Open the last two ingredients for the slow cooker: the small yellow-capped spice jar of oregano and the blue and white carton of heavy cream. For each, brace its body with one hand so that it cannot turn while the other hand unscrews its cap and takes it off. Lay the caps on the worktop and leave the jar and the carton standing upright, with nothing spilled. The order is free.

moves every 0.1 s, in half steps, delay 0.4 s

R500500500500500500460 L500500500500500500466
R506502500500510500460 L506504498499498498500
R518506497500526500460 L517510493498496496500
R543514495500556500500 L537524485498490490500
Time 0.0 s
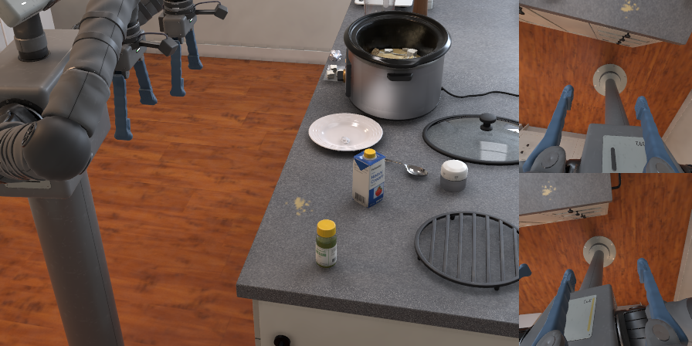C534 R430666547500600500479500402124e415635472 L447679614500600500479500402124e452630696

R570522490500590500460 L562538476498482484500
R599530487500618500467 L586552466497476477500
R621536484500636500500 L605564461497470473500
R636542482499642498500e544538516 L617570453498468468500
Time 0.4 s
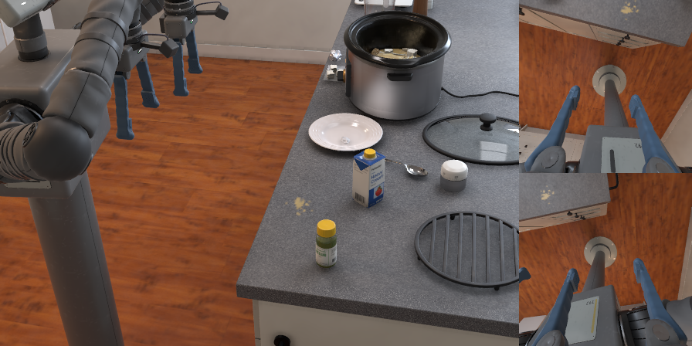C534 R431667546500600500471500404098e415635472 L449680613501600499481500402090e452630696

R642544482499646498500e550542522 L623574453499466466500
R642544482499646498500e552544526 L623574453501466465500
R642544482499648498500 L623574453502464464500
R642544482499648498500e547530535 L623574453505464465500
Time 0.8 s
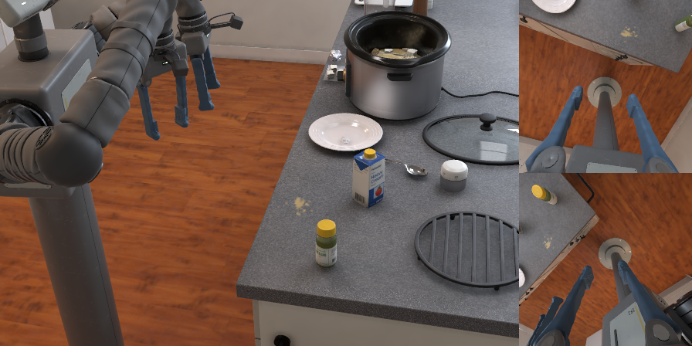C534 R450672544499600500413499450052e421640473 L465690607515599500497500400090e457634690

R642546482499648498500 L623574453507466465500
R642546482499646498500 L624574455507466465500
R644544481498646496500e553524554 L624574455509466464500
R644544481497646497500e554520562 L624574455510466466500
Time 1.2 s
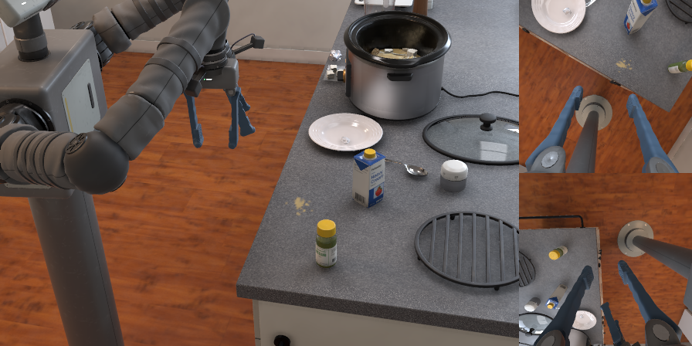C534 R474680541499600500405499532052e429646478 L485703599533594506517501401090e462637679

R644544481497648497500e554516573 L622574456512466467500
R642544482499648498500e557520585 L622574456513466469500
R642544482498648496500e558516597 L622574456515466468500
R634540483498644496500 L614570457516468470500
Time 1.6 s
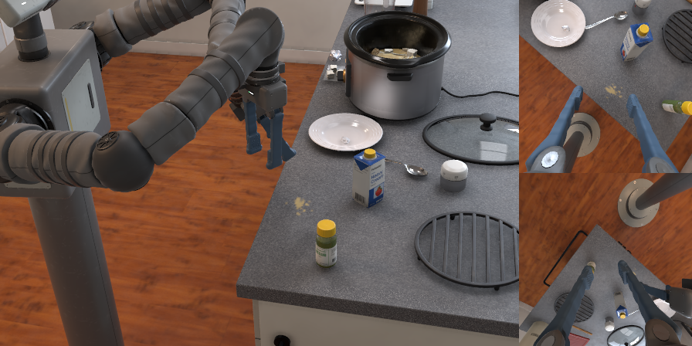C534 R497687538499600500460499592052e438650487 L506715592547586519536501407090e467642661

R622538486498638496500 L605564461516470472500
R595528489498616496500 L585550469512476478500
R567520494498586496500 L562534476510484483500
R540512496498552496500 L535518485506492489500
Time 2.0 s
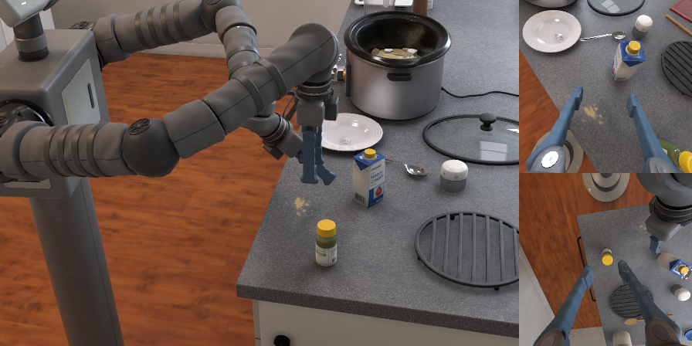C534 R520694535498600500542500591052e448652502 L526727585555575537554501416090e468653637

L517508493
hold
hold
hold
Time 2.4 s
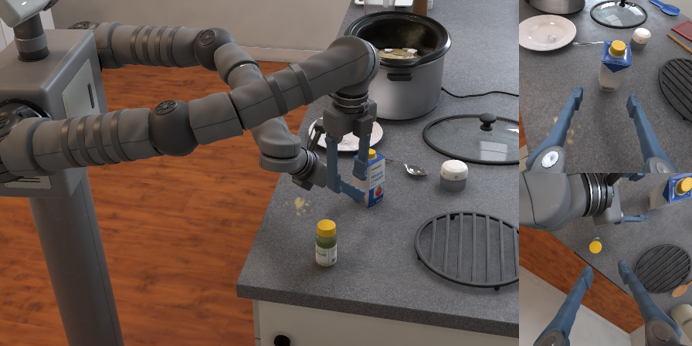C534 R532698533499600501582500557052e453654517 L537734581557567548564501423090e464663622

hold
R500498500500514500500 L505502502
R500498500500532500500 L510504509
R500500500500564500500 L523508519
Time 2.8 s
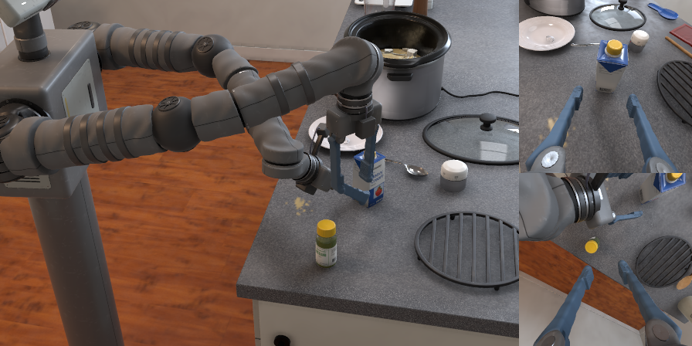C534 R534698533500600500586500551052e454654521 L538734580558565549564500423090e463666619

R500500500500592500500 L534512529
R500500500500616500500e500496506 L544514538
R500500500501628502500e500494506 L548516543
R501500502500630500500 L550516542
R500500500500624500500 L547516539
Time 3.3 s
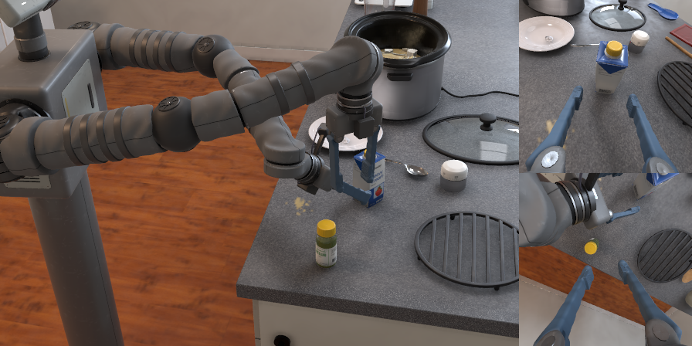C534 R534698533500600500593500538052e454654521 L539735581558565549564500423090e464666619

R500500500500600500500 L536512530
R500500500500572500500 L524506522
R500500500500540500500 L514504512
L506502504
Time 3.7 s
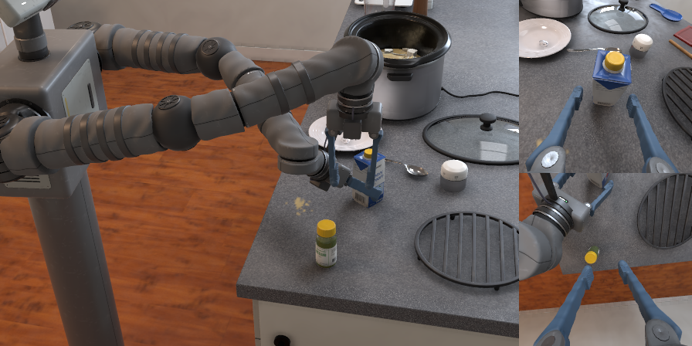C534 R534698533500600500596500471052e454654521 L547737588558566549564500423090e465669622

hold
hold
hold
L499500498500500500462
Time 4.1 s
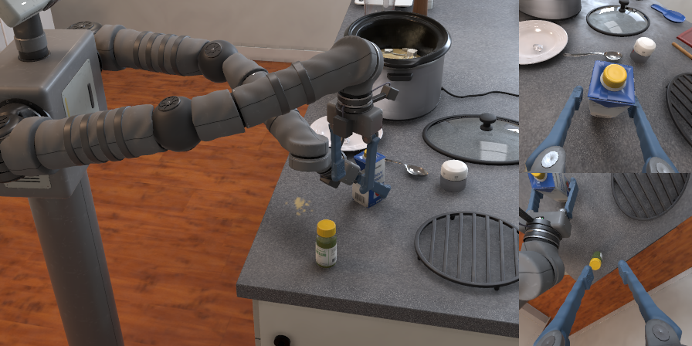C534 R534698533500600500571500430052e454654521 L552739592558566549564500423090e466672624

hold
hold
hold
hold
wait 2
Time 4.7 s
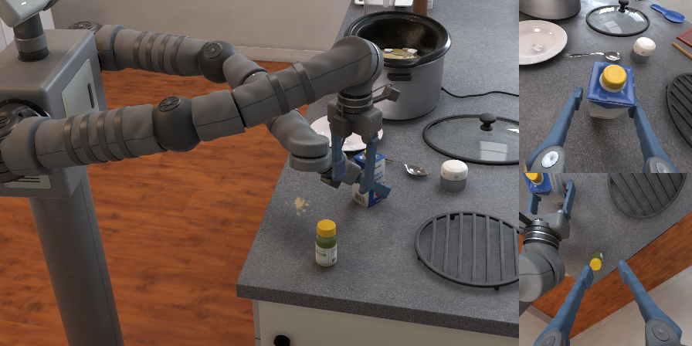C534 R534698533500600500570500428052e454654521 L552739592558565549564500423090e466672624

L500500500500500500495
R499500503 L498500501
R499502507 L498498501
R496504521 L490496502e505494513
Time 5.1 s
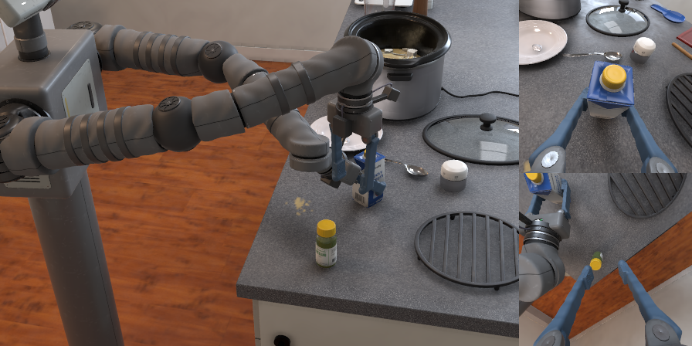C534 R534698533500600500570500428052e454654521 L552739592558565549564500423055e466672624

R493506540 L475492502e507484523
R488510566e502502506 L453490502
R486514590 L431490505
R484516606 L412494506
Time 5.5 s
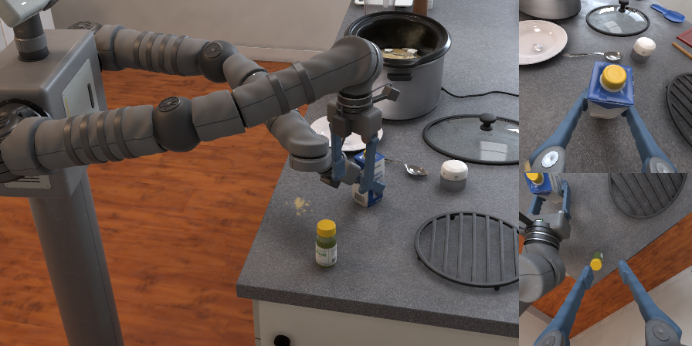C534 R534699534500600500570500428052e454655521 L552739592558565549564500423054e466672624

R482518618500502500500 L401496507
R481518621501510502500 L405498507
R480520623503518501500 L420502505
R479518621502526499500 L443506504
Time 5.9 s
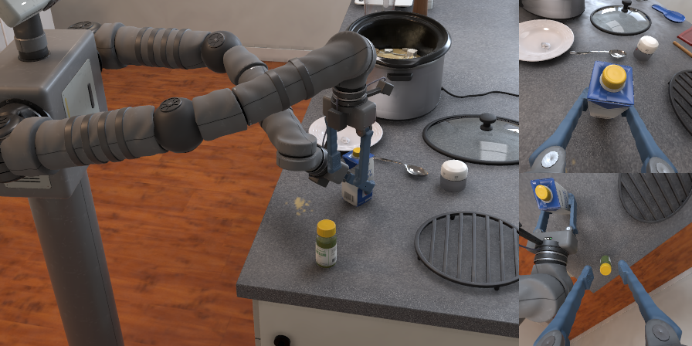C534 R532700545500600499570499428052e454655521 L544738592558565548564500423054e467668629

R481520621502532499500 L466506501
R482518618500534500500 L483504501
R482518614500536500500
R484516596500534500500 L498500501
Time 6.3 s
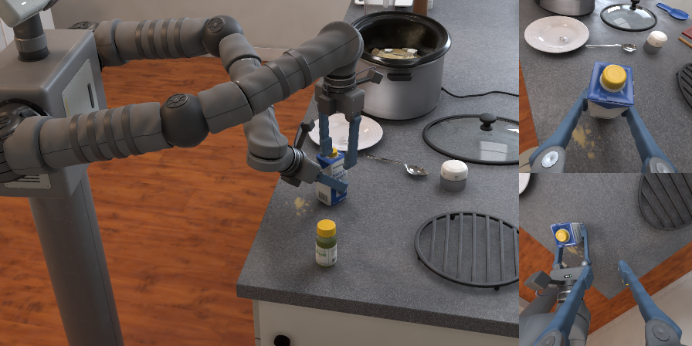C534 R529703565500600500565500424052e456657529 L529738593558565548564500423054e468661634

R488512574502532499500
R492514549502524499500
R496518528
R498528512500506500500
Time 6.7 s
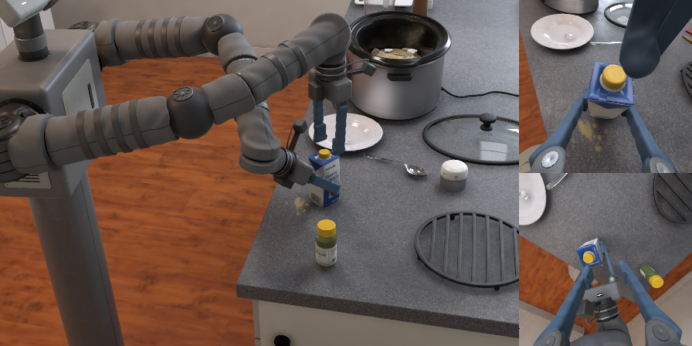C534 R526707586500600499547500412052e457660543 L526739594558565549564500423054e468660634

R500538504
R500544500
R500544500
R500538500
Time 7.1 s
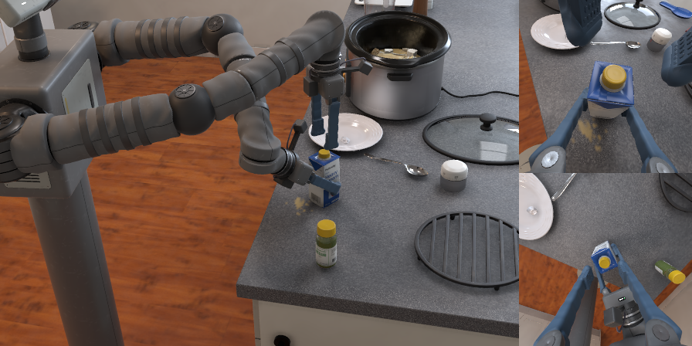C534 R525709592500600500538500407052e457662547 L526739593558565549564500423054e468660634

R500528500
R500518500
hold
R500502500
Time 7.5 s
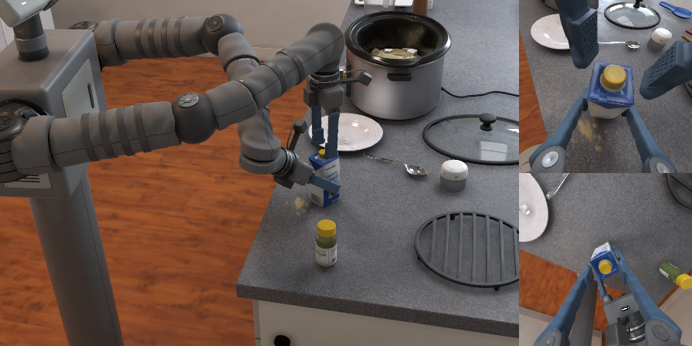C534 R525716592500600500537500407052e457666546 L526739593558565549564500423054e468660634

hold
hold
R500500500500500500469
hold
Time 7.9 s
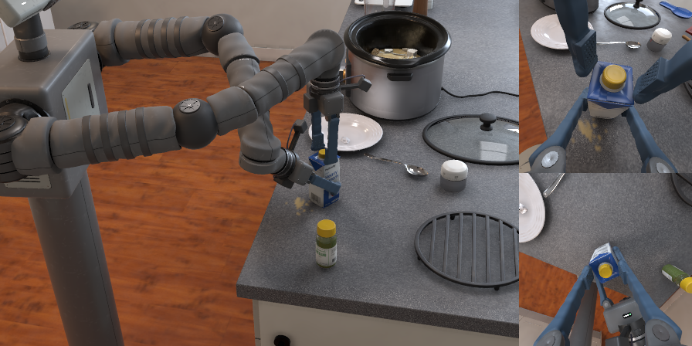C534 R525719592500600500537500407052e457668545 L526739593558566549564500423054e468660634

hold
hold
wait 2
R500500500500496500500
R500500500500486500492
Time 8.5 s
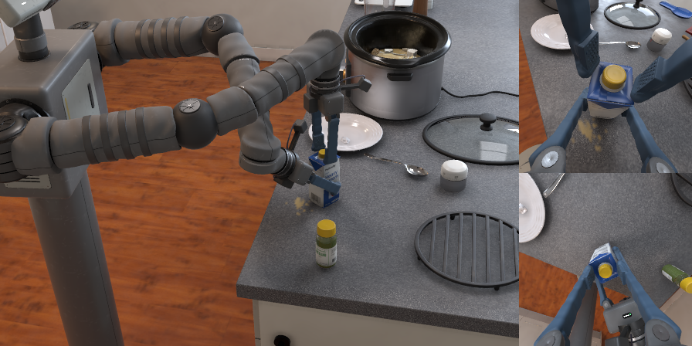C534 R525719592500600500537500407036e457668545 L526739593558565549564500423054e468660634

R500500500500462500500
R500498500500426500500
R499498498500392500500
R500498500500370500500 L500500500500506500500
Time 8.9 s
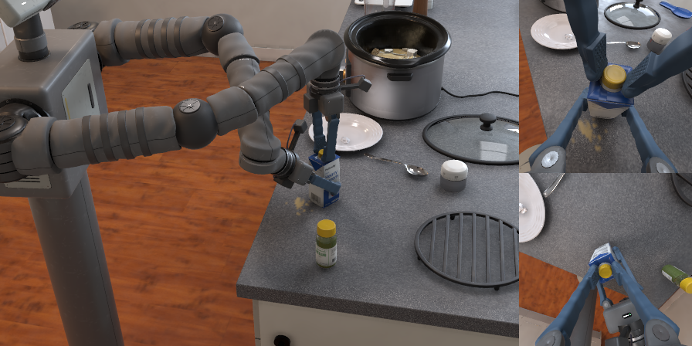C534 R525719592500600500538500408026e457668545 L526739593558565549564500424054e468660634

R500498500500358500500e499492498
R500498500500354500500
R500498500500352500500
R499498498500352500500
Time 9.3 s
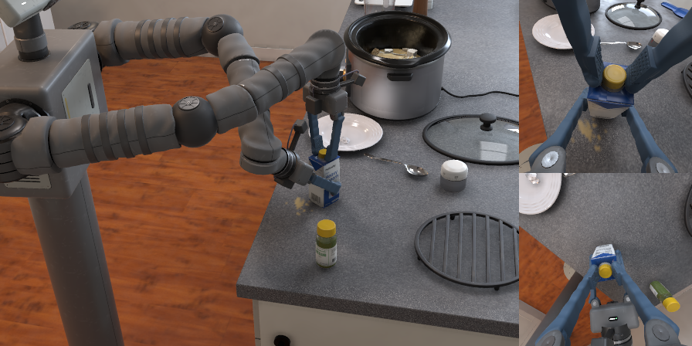C534 R525719592500600500572500430026e457667545 L526739593557565549565500424054e468660633

R500498500500352500500
R500498500499352498500
R500498500499352498500
R500498500500352500500
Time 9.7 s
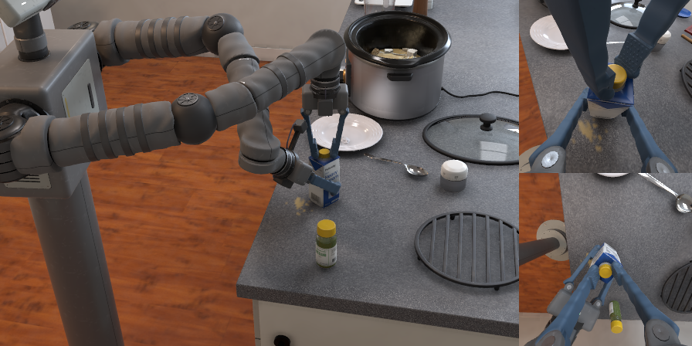C534 R525719592500600500600500506026e457665545 L526739593558565548563501423054e468660634

R502498499500352500500
R502498499500352500500
R500498500500352500500
R500498500500352500500
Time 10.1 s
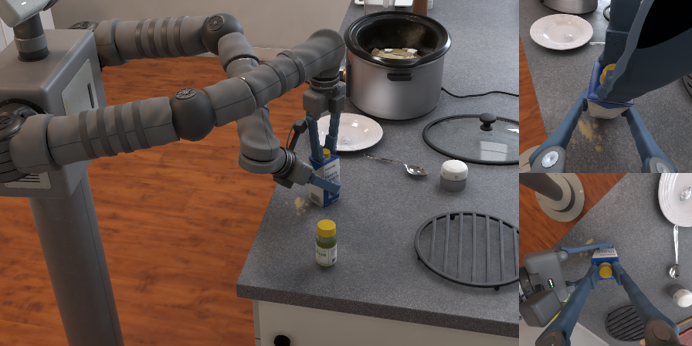C534 R525718592500600500553500584026e457662544 L526739594558565548563500423054e468660634

R500498500500352500500e499496498
R500498500500352500500
R500498500500352500500
R500498500500352500500
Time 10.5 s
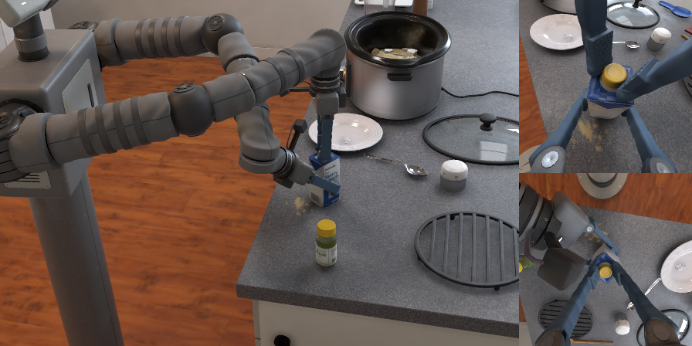C534 R525718592500600500483500599026e457660545 L526739594558566548563501423054e468660634

R500498500500352500500
R500498500500352500500
R500498500500352500500
R500498500500352500500
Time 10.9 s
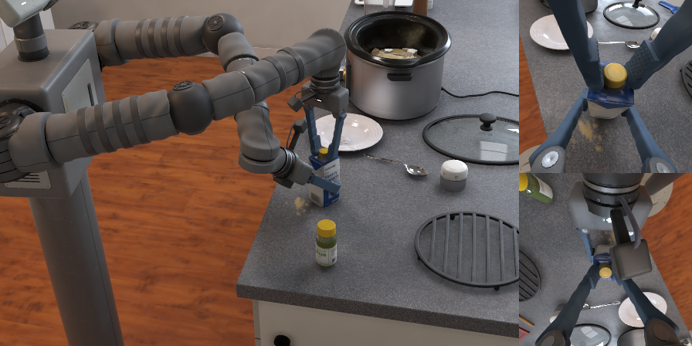C534 R525718592500600500415500553026e456659545 L526739594558566548564500423054e468659635

R500498500500354500500
R500498500500358500500
R500496500500378500500
R500492500500406500500
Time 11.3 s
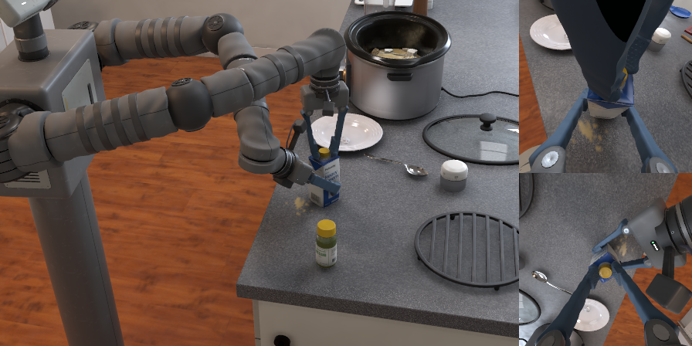C534 R525718592500600500408500462026e456657545 L526739594558565548563500423054e468659634

R500488500500440500500
R500486500500468500500
R500488500
hold
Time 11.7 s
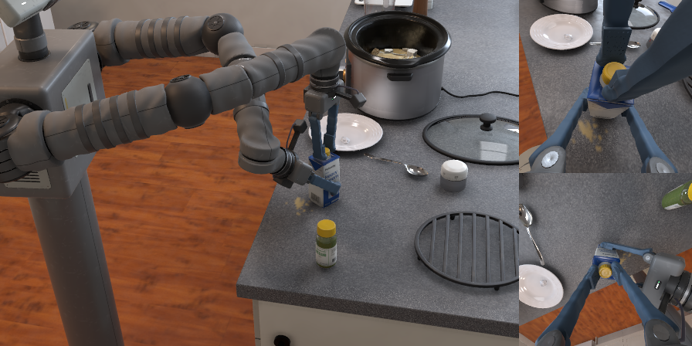C534 R525717592500600500456500410026e456655545 L526739594558565548563500423054e468659634

hold
hold
hold
R498488501500504500500 L500500500500498500536
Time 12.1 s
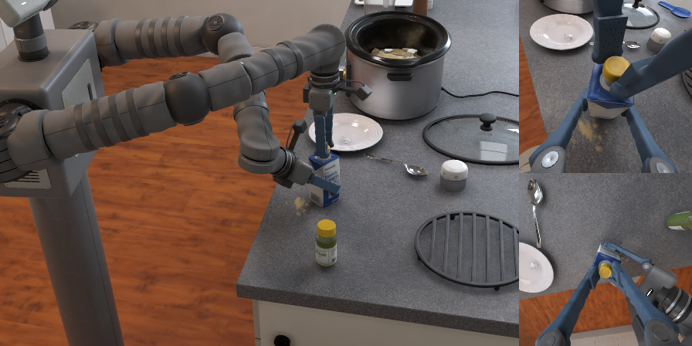C534 R525716592500600500469500405026e455654545 L526739594558565548563500423054e468659634

R496474500500510500500
R494450500500530500500
R491432499500552500500
R494428490501576502500
R496436474501594502500 L499500498
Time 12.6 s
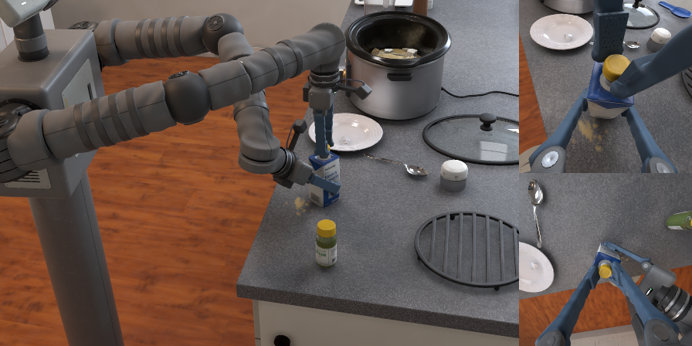C534 R524714592500600500467500406026e455653546 L526739593558565549564500423061e468660634

R504460442501604502500e497486462 L493498494
R511478413500610500500e502496436 L486494486
R517492385500610500500 L464486470
R521498368500610500500 L445478451e487486469
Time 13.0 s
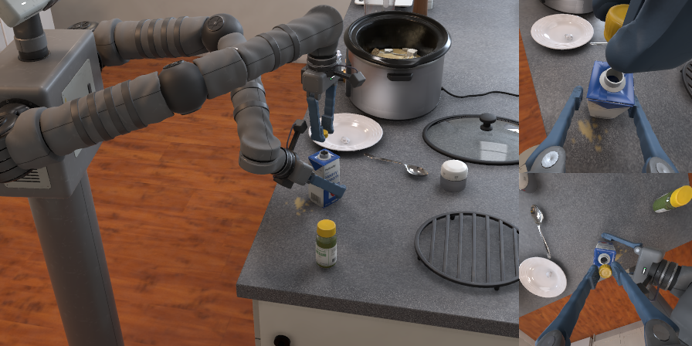C534 R523704592500600500441500419026e454649546 L526739594558565549564500423090e468660634

R521500357500610500500 L436476440498506501500
R523502352498610501500 L442478438498512501500
R523502352498610501500 L458488442498524501500
R524500354498610501500 L474496444501534502500
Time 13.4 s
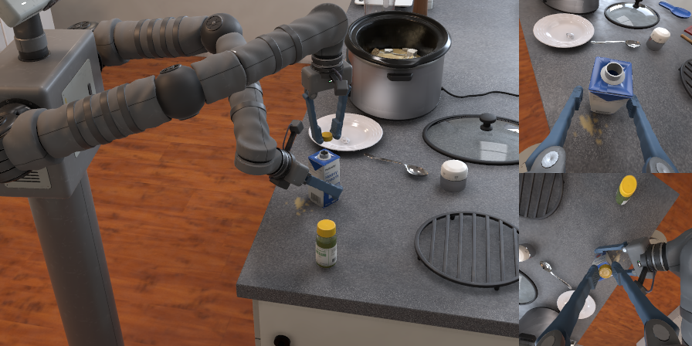C534 R526700575500600500403500476026e454647534 L521737590558565548564500423090e467658631

R524500354500610500500 L486504445501542502500
R523504358500610500500 L490506444499546503500e499484507
R520520372499610498500 L491508441499550503500e501484513
R519540395497610499500 L491508441499552503500
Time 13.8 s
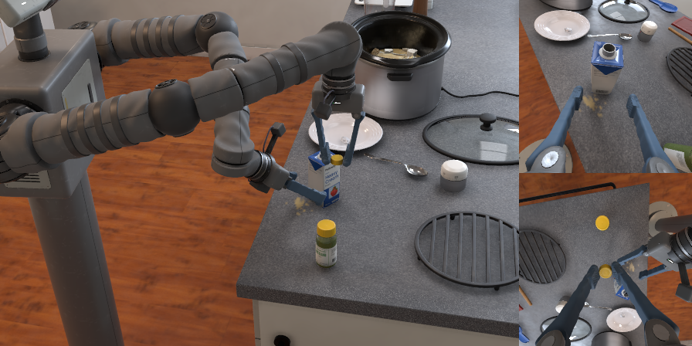C534 R530700550500600500407500538026e452648521 L513735580563566541555500416090e465656628

R516570428498610501500 L491508441499552503500
R513594458498610501500 L491508441499552503500
R509616479498610501500 L491506441499552503500e504492520
R509626490499608498500 L489508442499552503500e504490520
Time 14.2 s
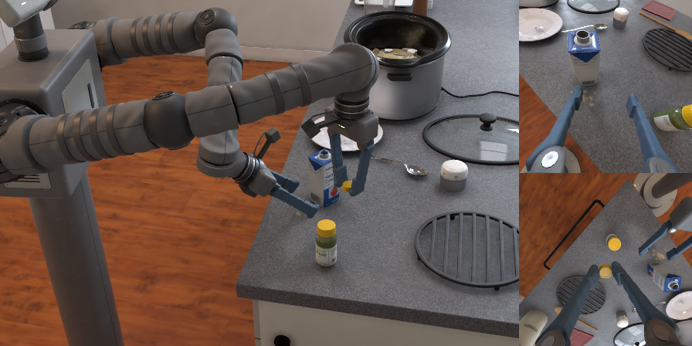C534 R533702531500600501441499581026e452650516 L512736571570567525534500406090e465654629

R507632497499598498500 L488506440499552503500
R508632499499584498500 L489508442499550503500
R507624501500558500500 L489508442499550503500
R506610500500534500500 L489508442501550502500
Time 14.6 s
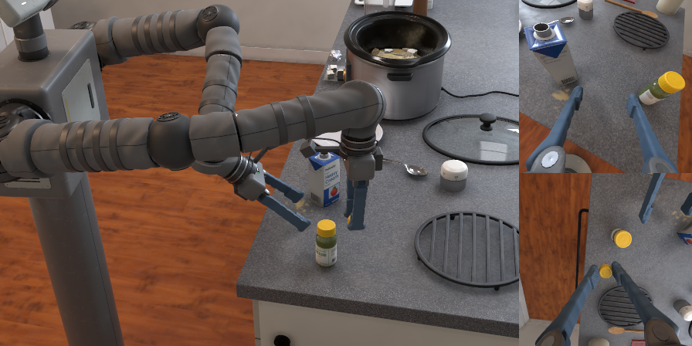C534 R535720523499600500508500600026e453661511 L510737560574568501501500400090e466652633

R504588500 L488506444501548502500
R502566499 L488506451501544502500
R502540499 L491504463499534503500
R501520502 L494504476498524501500
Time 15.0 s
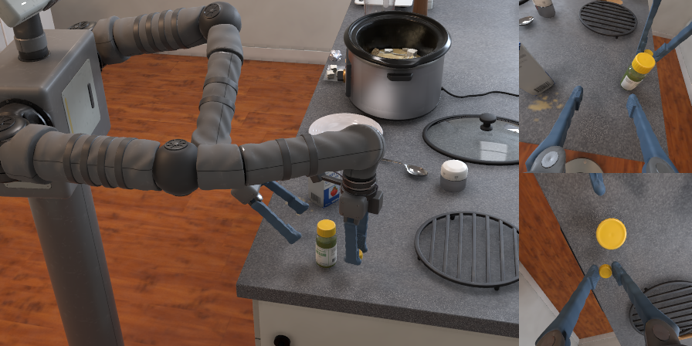C534 R536739523499600500544500590026e453671510 L509738552571569483476500403090e467653636

L499502487
hold
L499500498
hold
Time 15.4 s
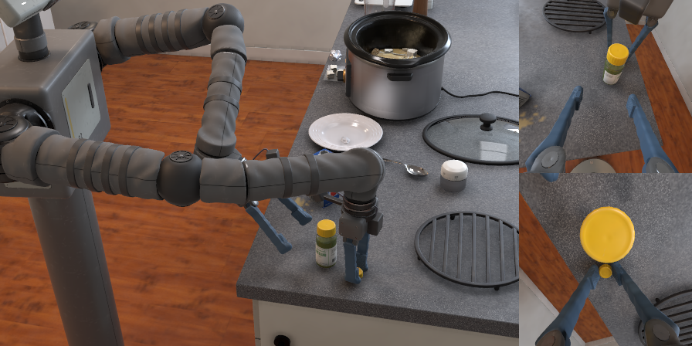C534 R536749523499600500547500588026e454678512 L507739544564570467454500411090e469655639

R500500500
hold
R500500500500500500536 L504502498500500500488
L508504494
L521508487
L535512479
L551514472
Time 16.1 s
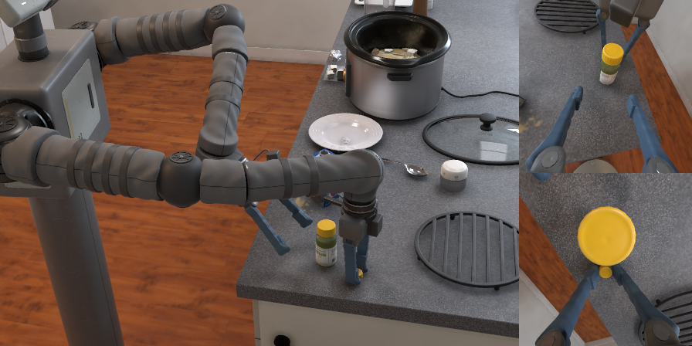C534 R536750523500600500547500588026e454678512 L507739543563569464451500413090e469656641

L560518468
R500490500 L562518468500500500500
R498472501 L556518468
R494442500 L546512474
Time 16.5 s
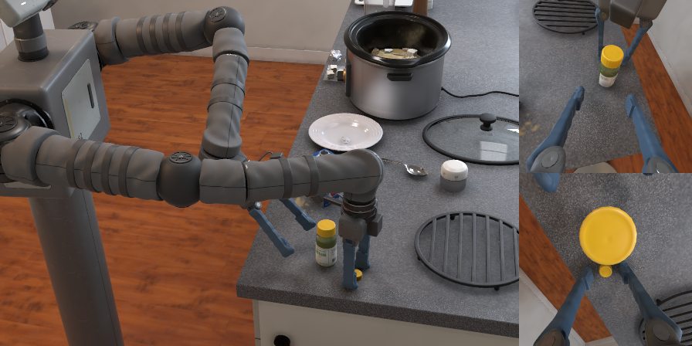C534 R536749523500600500547500588061e454678512 L510741541563569464451500413078e469659638

R489410500 L528508484
R483384501 L516502491
R479368507e485432469
R464374522500508500500
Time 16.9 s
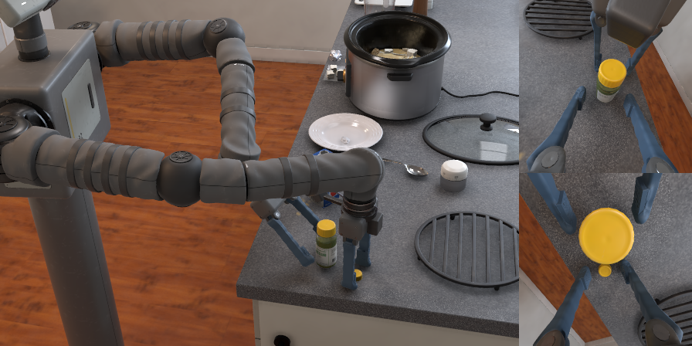C534 R536748523500600500547500588062e454677512 L519743536563570465451500413078e469663634

R443394545500522500500
R434424560501534502500
R437454561501540502500
R456478544501536502500
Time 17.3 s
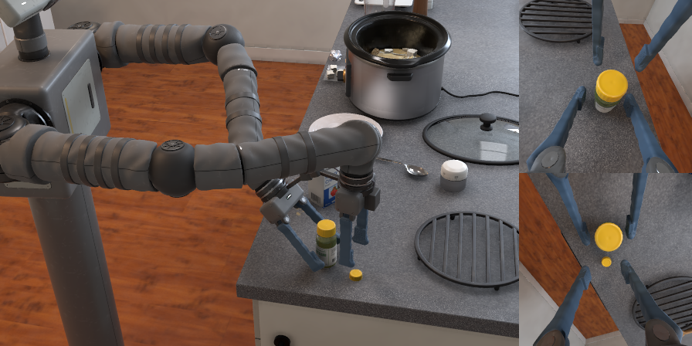C534 R534731523500600500547500588062e452668507 L523744534563569465451500413078e468665632

R474494526
hold
hold
hold
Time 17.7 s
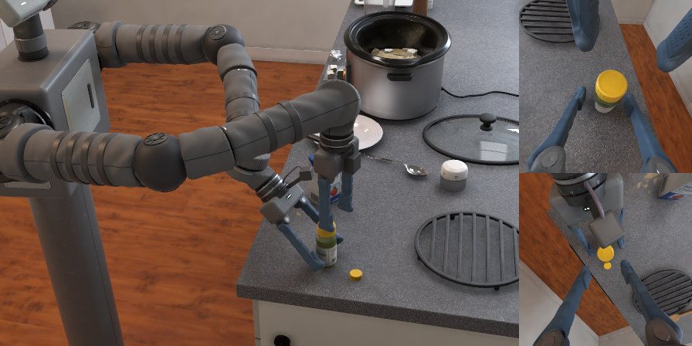C534 R525716531501600500560500580062e448661499 L523744534563569464451500413078e468665632

hold
R500502500500514500500 L500500500500500500460
R500504500500530500500 L500502500500500500460
R502508499500562500500 L500502500500500500460
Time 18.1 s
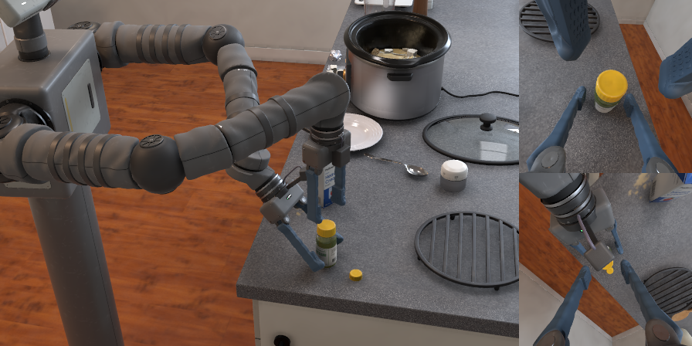C534 R521716535500600500567500574062e447660498 L523744534563569465451500413078e468665632

R502514499500590500500
R502524499500614500500 L500500500500500500460
R500532500500626500500 L500500500500500500478
R499540498500632500500
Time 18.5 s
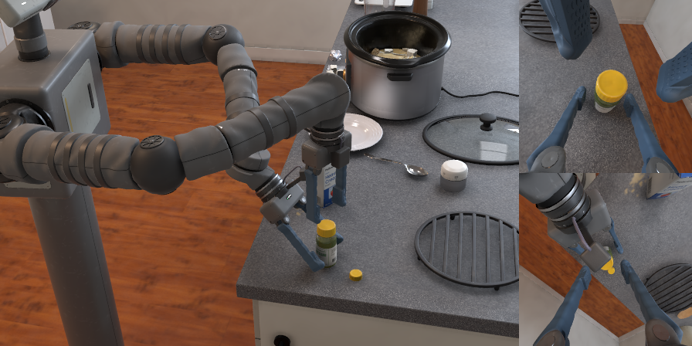C534 R521716535500600500574500567062e447661498 L523744534563569465451500413078e468665632

R500540500500634500500
R500540500500634500500e501554497 L500500500500500500491
R500536500500634500500
R500528500500630500500
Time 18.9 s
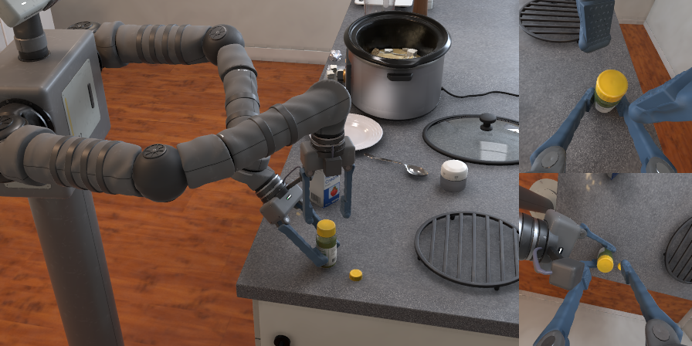C534 R522720535500600500599500510062e448665498 L523744534563569465451500413041e468666632

R500518500500622500500
R500510500500598500500
R500504500500570500500
R500502500500538500500
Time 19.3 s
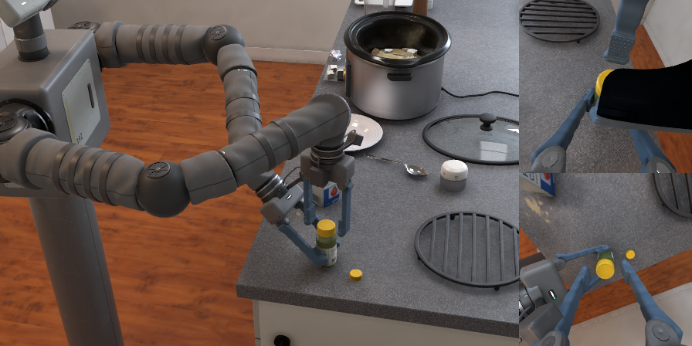C534 R522727534500600500573500432062e448675497 L523744534563569465451500413040e468666632

R500500500500518500500
hold
R500500500
hold
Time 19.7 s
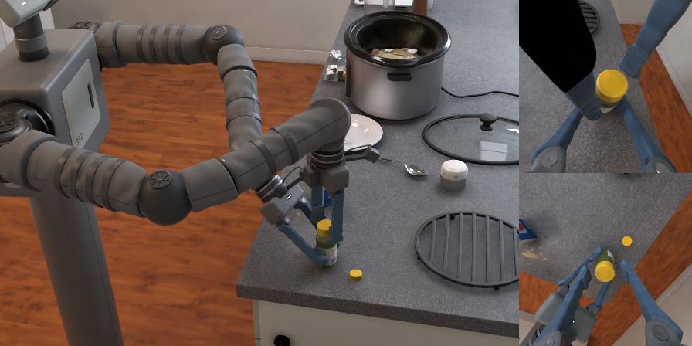C534 R522728534500600500536500407062e448678498 L523744534563569465451500413040e468666632

hold
R500500500500500500470
hold
hold
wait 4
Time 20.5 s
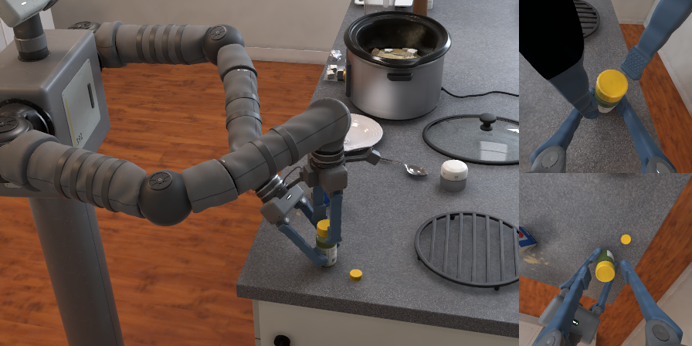C534 R522728534500600500532500405062e448678498 L523744534563569465451500413040e468666632

hold
R500500500500494500492
R500500500500486500500
R500500500500464500500
R500500500500432500500
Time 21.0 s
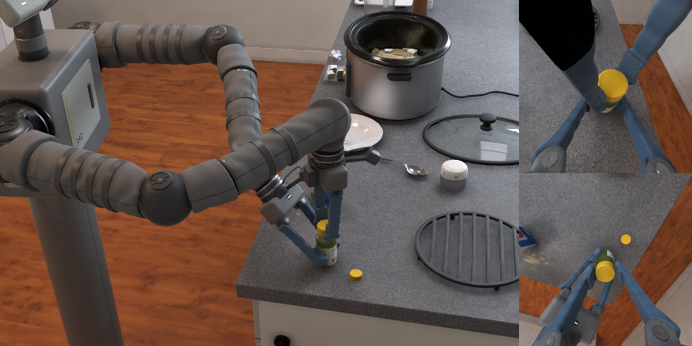C534 R522728534500600500532500405038e448678498 L523744534563569465451500413040e468666632

R500500500500400500500
R500500500500376500500
R500500500499362498500
R500500500499356498500
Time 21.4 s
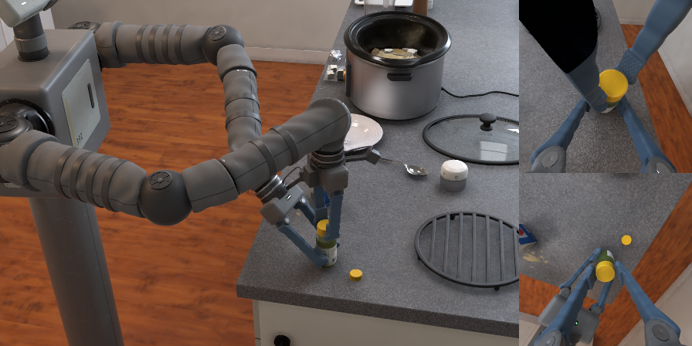C534 R522728535500600500537500407038e448678498 L523744534563569466452500412040e468665632

R500500500500356500500
R500500500500356500500
R500500500500356500500
R500500500499356498500
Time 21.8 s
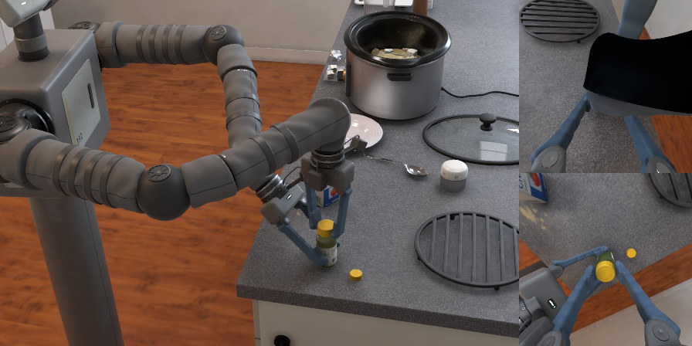C534 R522728535500600500584500446038e448674497 L523744534563569465451500413040e468666632

R500498500499356498500e497484499
R500498500500356500500
R500498500500356500500
R502498499500356500500
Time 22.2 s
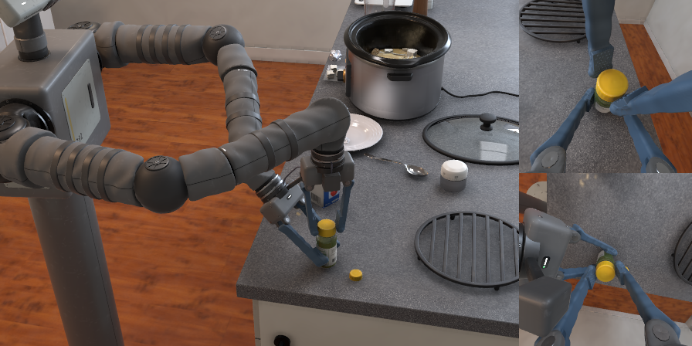C534 R522728535500600500594500535038e448669496 L523744534563569465451500413040e468666632

R500498500500356500500
R500498500500356500500
R500498500500356500500
R500498500500356500500
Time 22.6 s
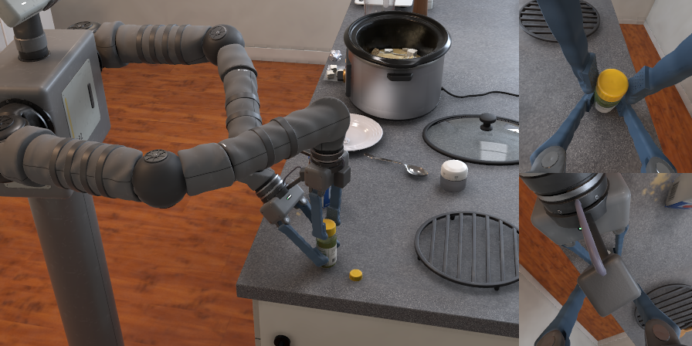C534 R521728535500600500548500588038e447667497 L523744534563569465451500413040e468666632

R500498500500356500500
R502498499500356500500
R500498500500356500500
R500498500500356500500
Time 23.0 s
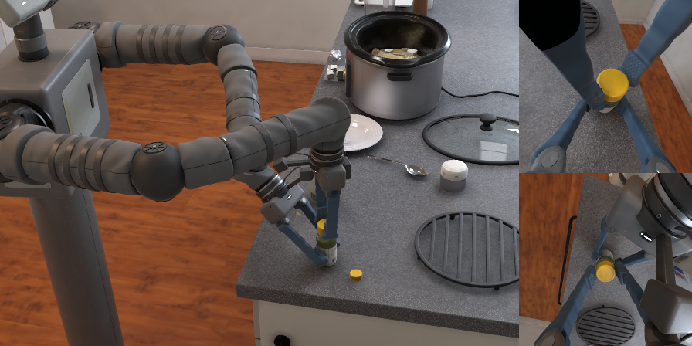C534 R521728535500600500459500591038e447662497 L523744534563569464451500413040e468666632

R500498500500356500500
R500498500500356500500e498494501
R501498502500356500500
R500498500500358500500
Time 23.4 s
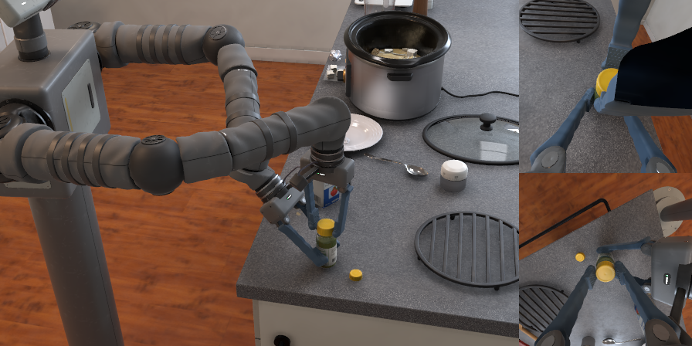C534 R521727534500600500409500542038e447660497 L523744534563569464451500413040e468666632

R500498500500366500500
R500496500500384500500
R500492500500412500500
R500486500500446500500
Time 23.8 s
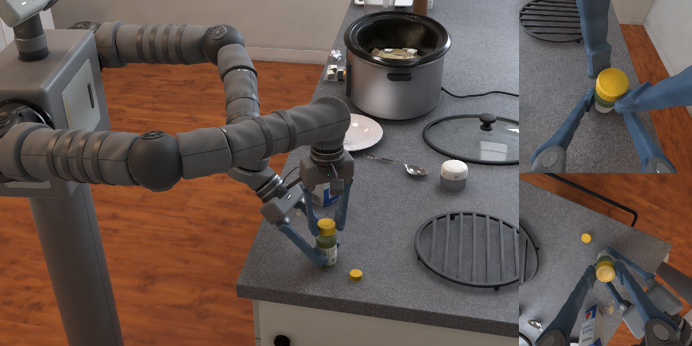C534 R522727535500600500412500453038e447658498 L523744534563569464451500413040e468666632

R500482500500474500500
R500482500
R500484500
hold
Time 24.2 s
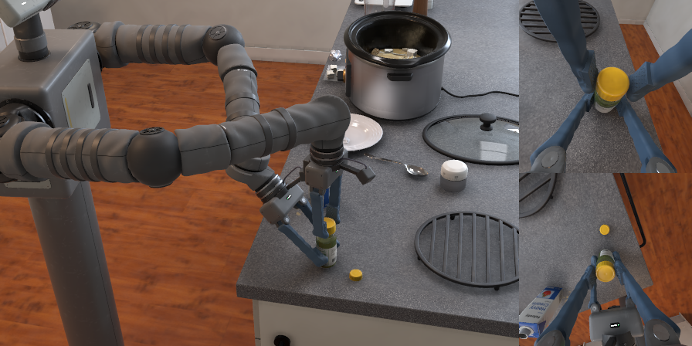C534 R522727535500600500453500412038e446657498 L523744534563569465451500413040e468666632

hold
hold
hold
R500484500500504500500 L500500500500500500537
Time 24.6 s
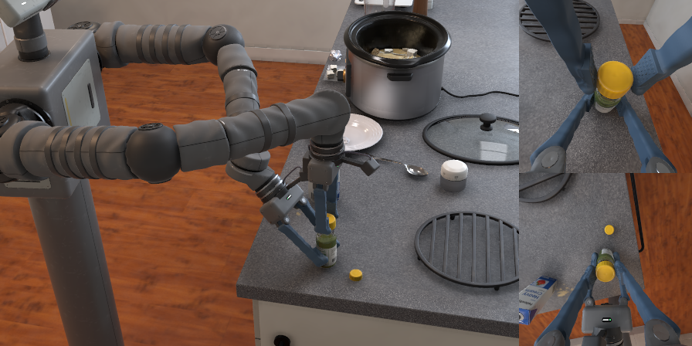C534 R522723535500600500463500407038e446654498 L523744534563569465451500413040e468666632

R502470504500510500500
R509464516500534500500
R517474536500562500500
R531486563500596500500
R541498587500618500500
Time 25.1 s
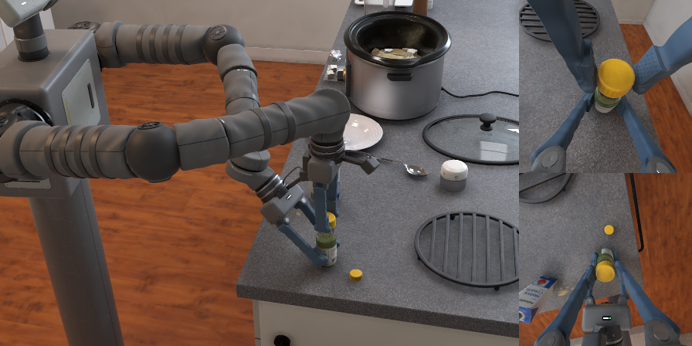C534 R522722534500600500462500407038e446653498 L523744534563569465451500413040e468666632

R544514596500632500500 L496498502
R540534592500636500500 L490496506
R530564568499634498500 L472492516
R520588544499626498500 L451486529
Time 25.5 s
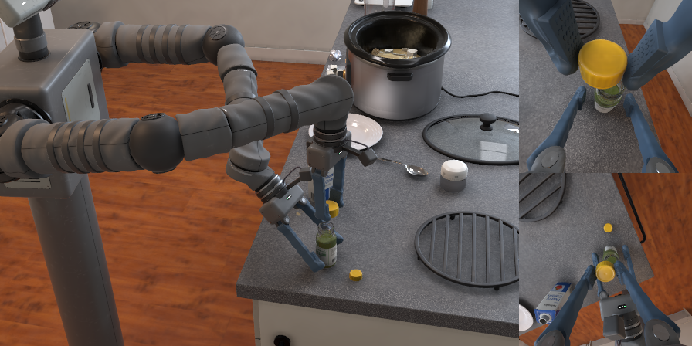C534 R524718539500600500438500422038e448652504 L523744534563569465451500413078e468666632

R511608521499602498500 L426480542
R506614508501574497500 L410476550e504454546
R501606502502542499500 L407476552e502456542
R500590500 L416478548
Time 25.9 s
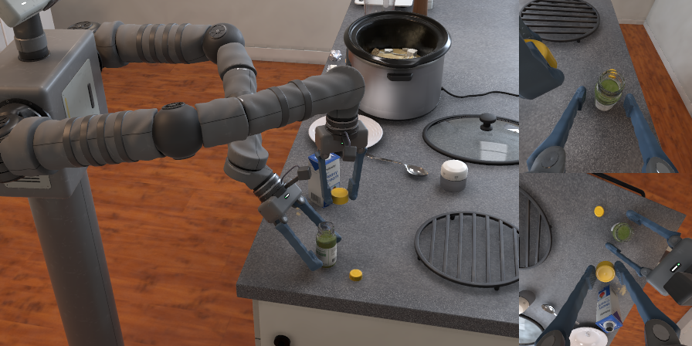C534 R530722554499600500401499486038e455658520 L521744535563569465451500413078e469664633

R499564498500506500500 L437484537
R500540500 L456490525
R500520500 L478494514
hold
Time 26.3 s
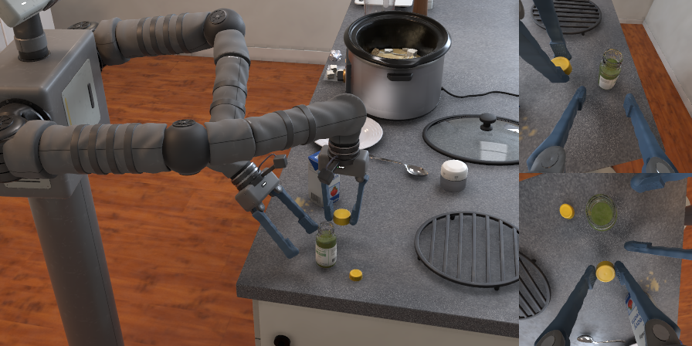C534 R532740557500600500406500534038e456669522 L508740542563569464451500413078e469658640

hold
hold
R500500500500500500524
hold
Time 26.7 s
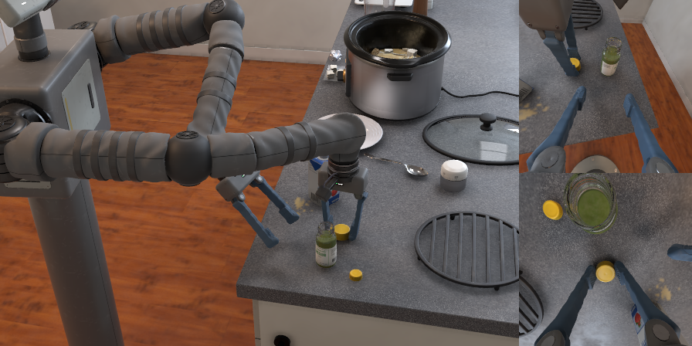C534 R532749557500600500407500537038e456674522 L500738547563569464451500413078e469653643

hold
hold
hold
hold
hold
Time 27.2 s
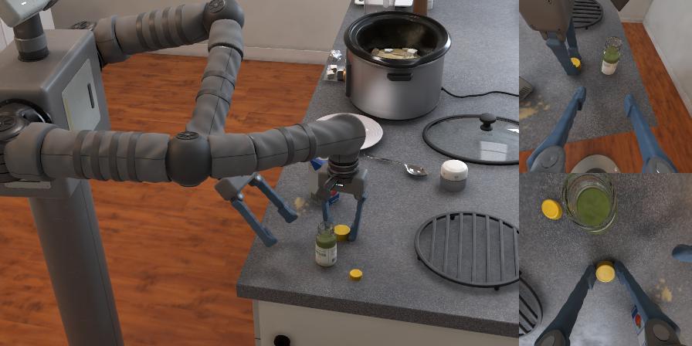C534 R532749557500600500407500536038e456674522 L499738547563569465451500413078e469653643

R500494500
R500484500
R497458499
R496432500
R487404501e493448479
R477386503
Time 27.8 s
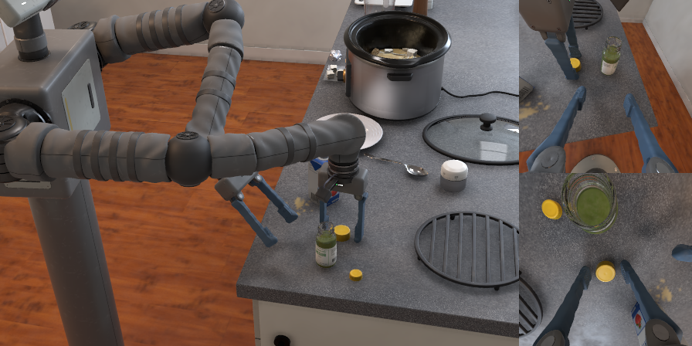C534 R532749557500600500407500537062e456674522 L499738547563569465451500413078e469653643

R463382505
R453386507
R450400506
R455414506
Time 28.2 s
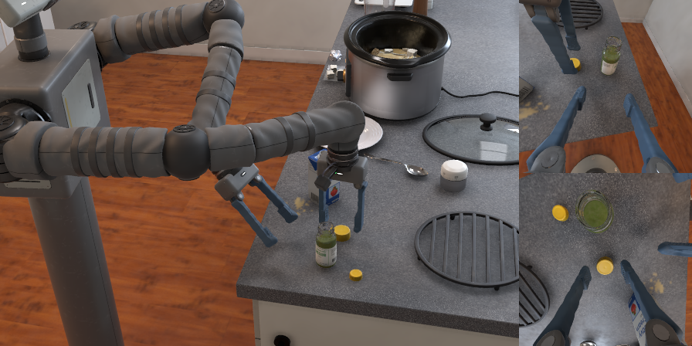C534 R531738557500600500407500537062e455666519 L499738547563569464451500413078e469653643

R465436504
R475456502
R486476502
hold
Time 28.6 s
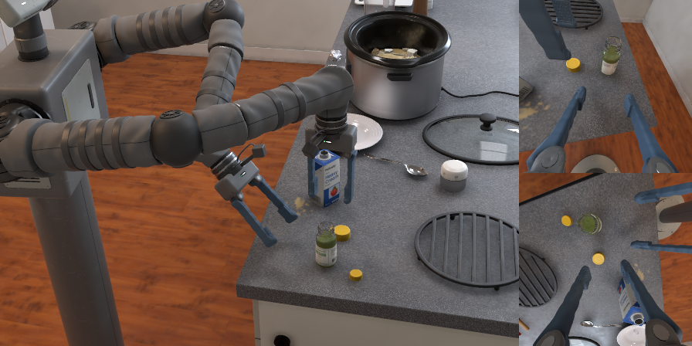C534 R525721557501600500407501536062e453657514 L499738547563569464451500413078e469653643

hold
hold
hold
hold
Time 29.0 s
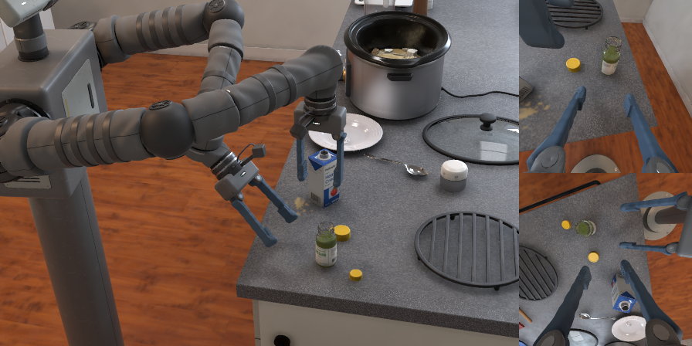C534 R520712558500600500407500536062e451651511 L499738547563569464451500413078e469653643

hold
hold
hold
hold
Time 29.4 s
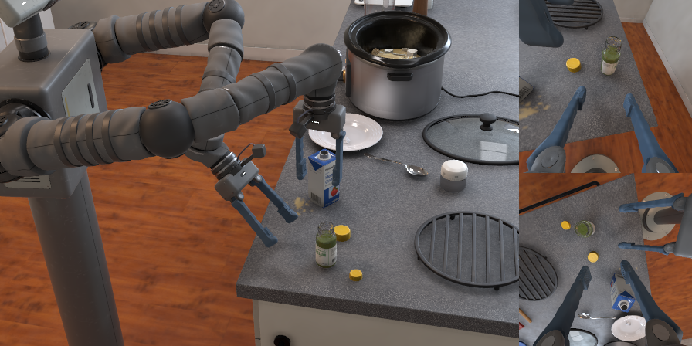C534 R519712558500600500407500537062e451651511 L499738547563569465451500413078e469653643

hold
hold
hold
hold
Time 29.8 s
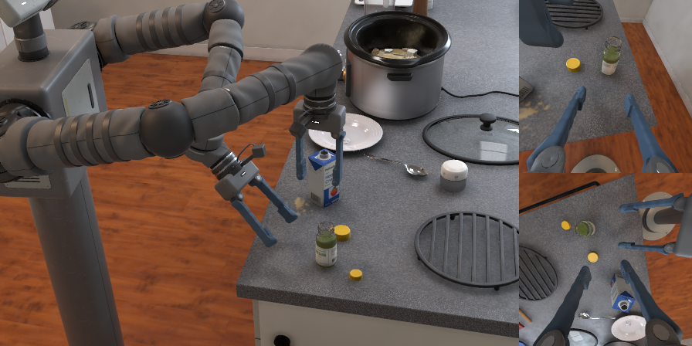C534 R519712558500600500407500537062e451651511 L499738547563569465451500413078e469653643

done
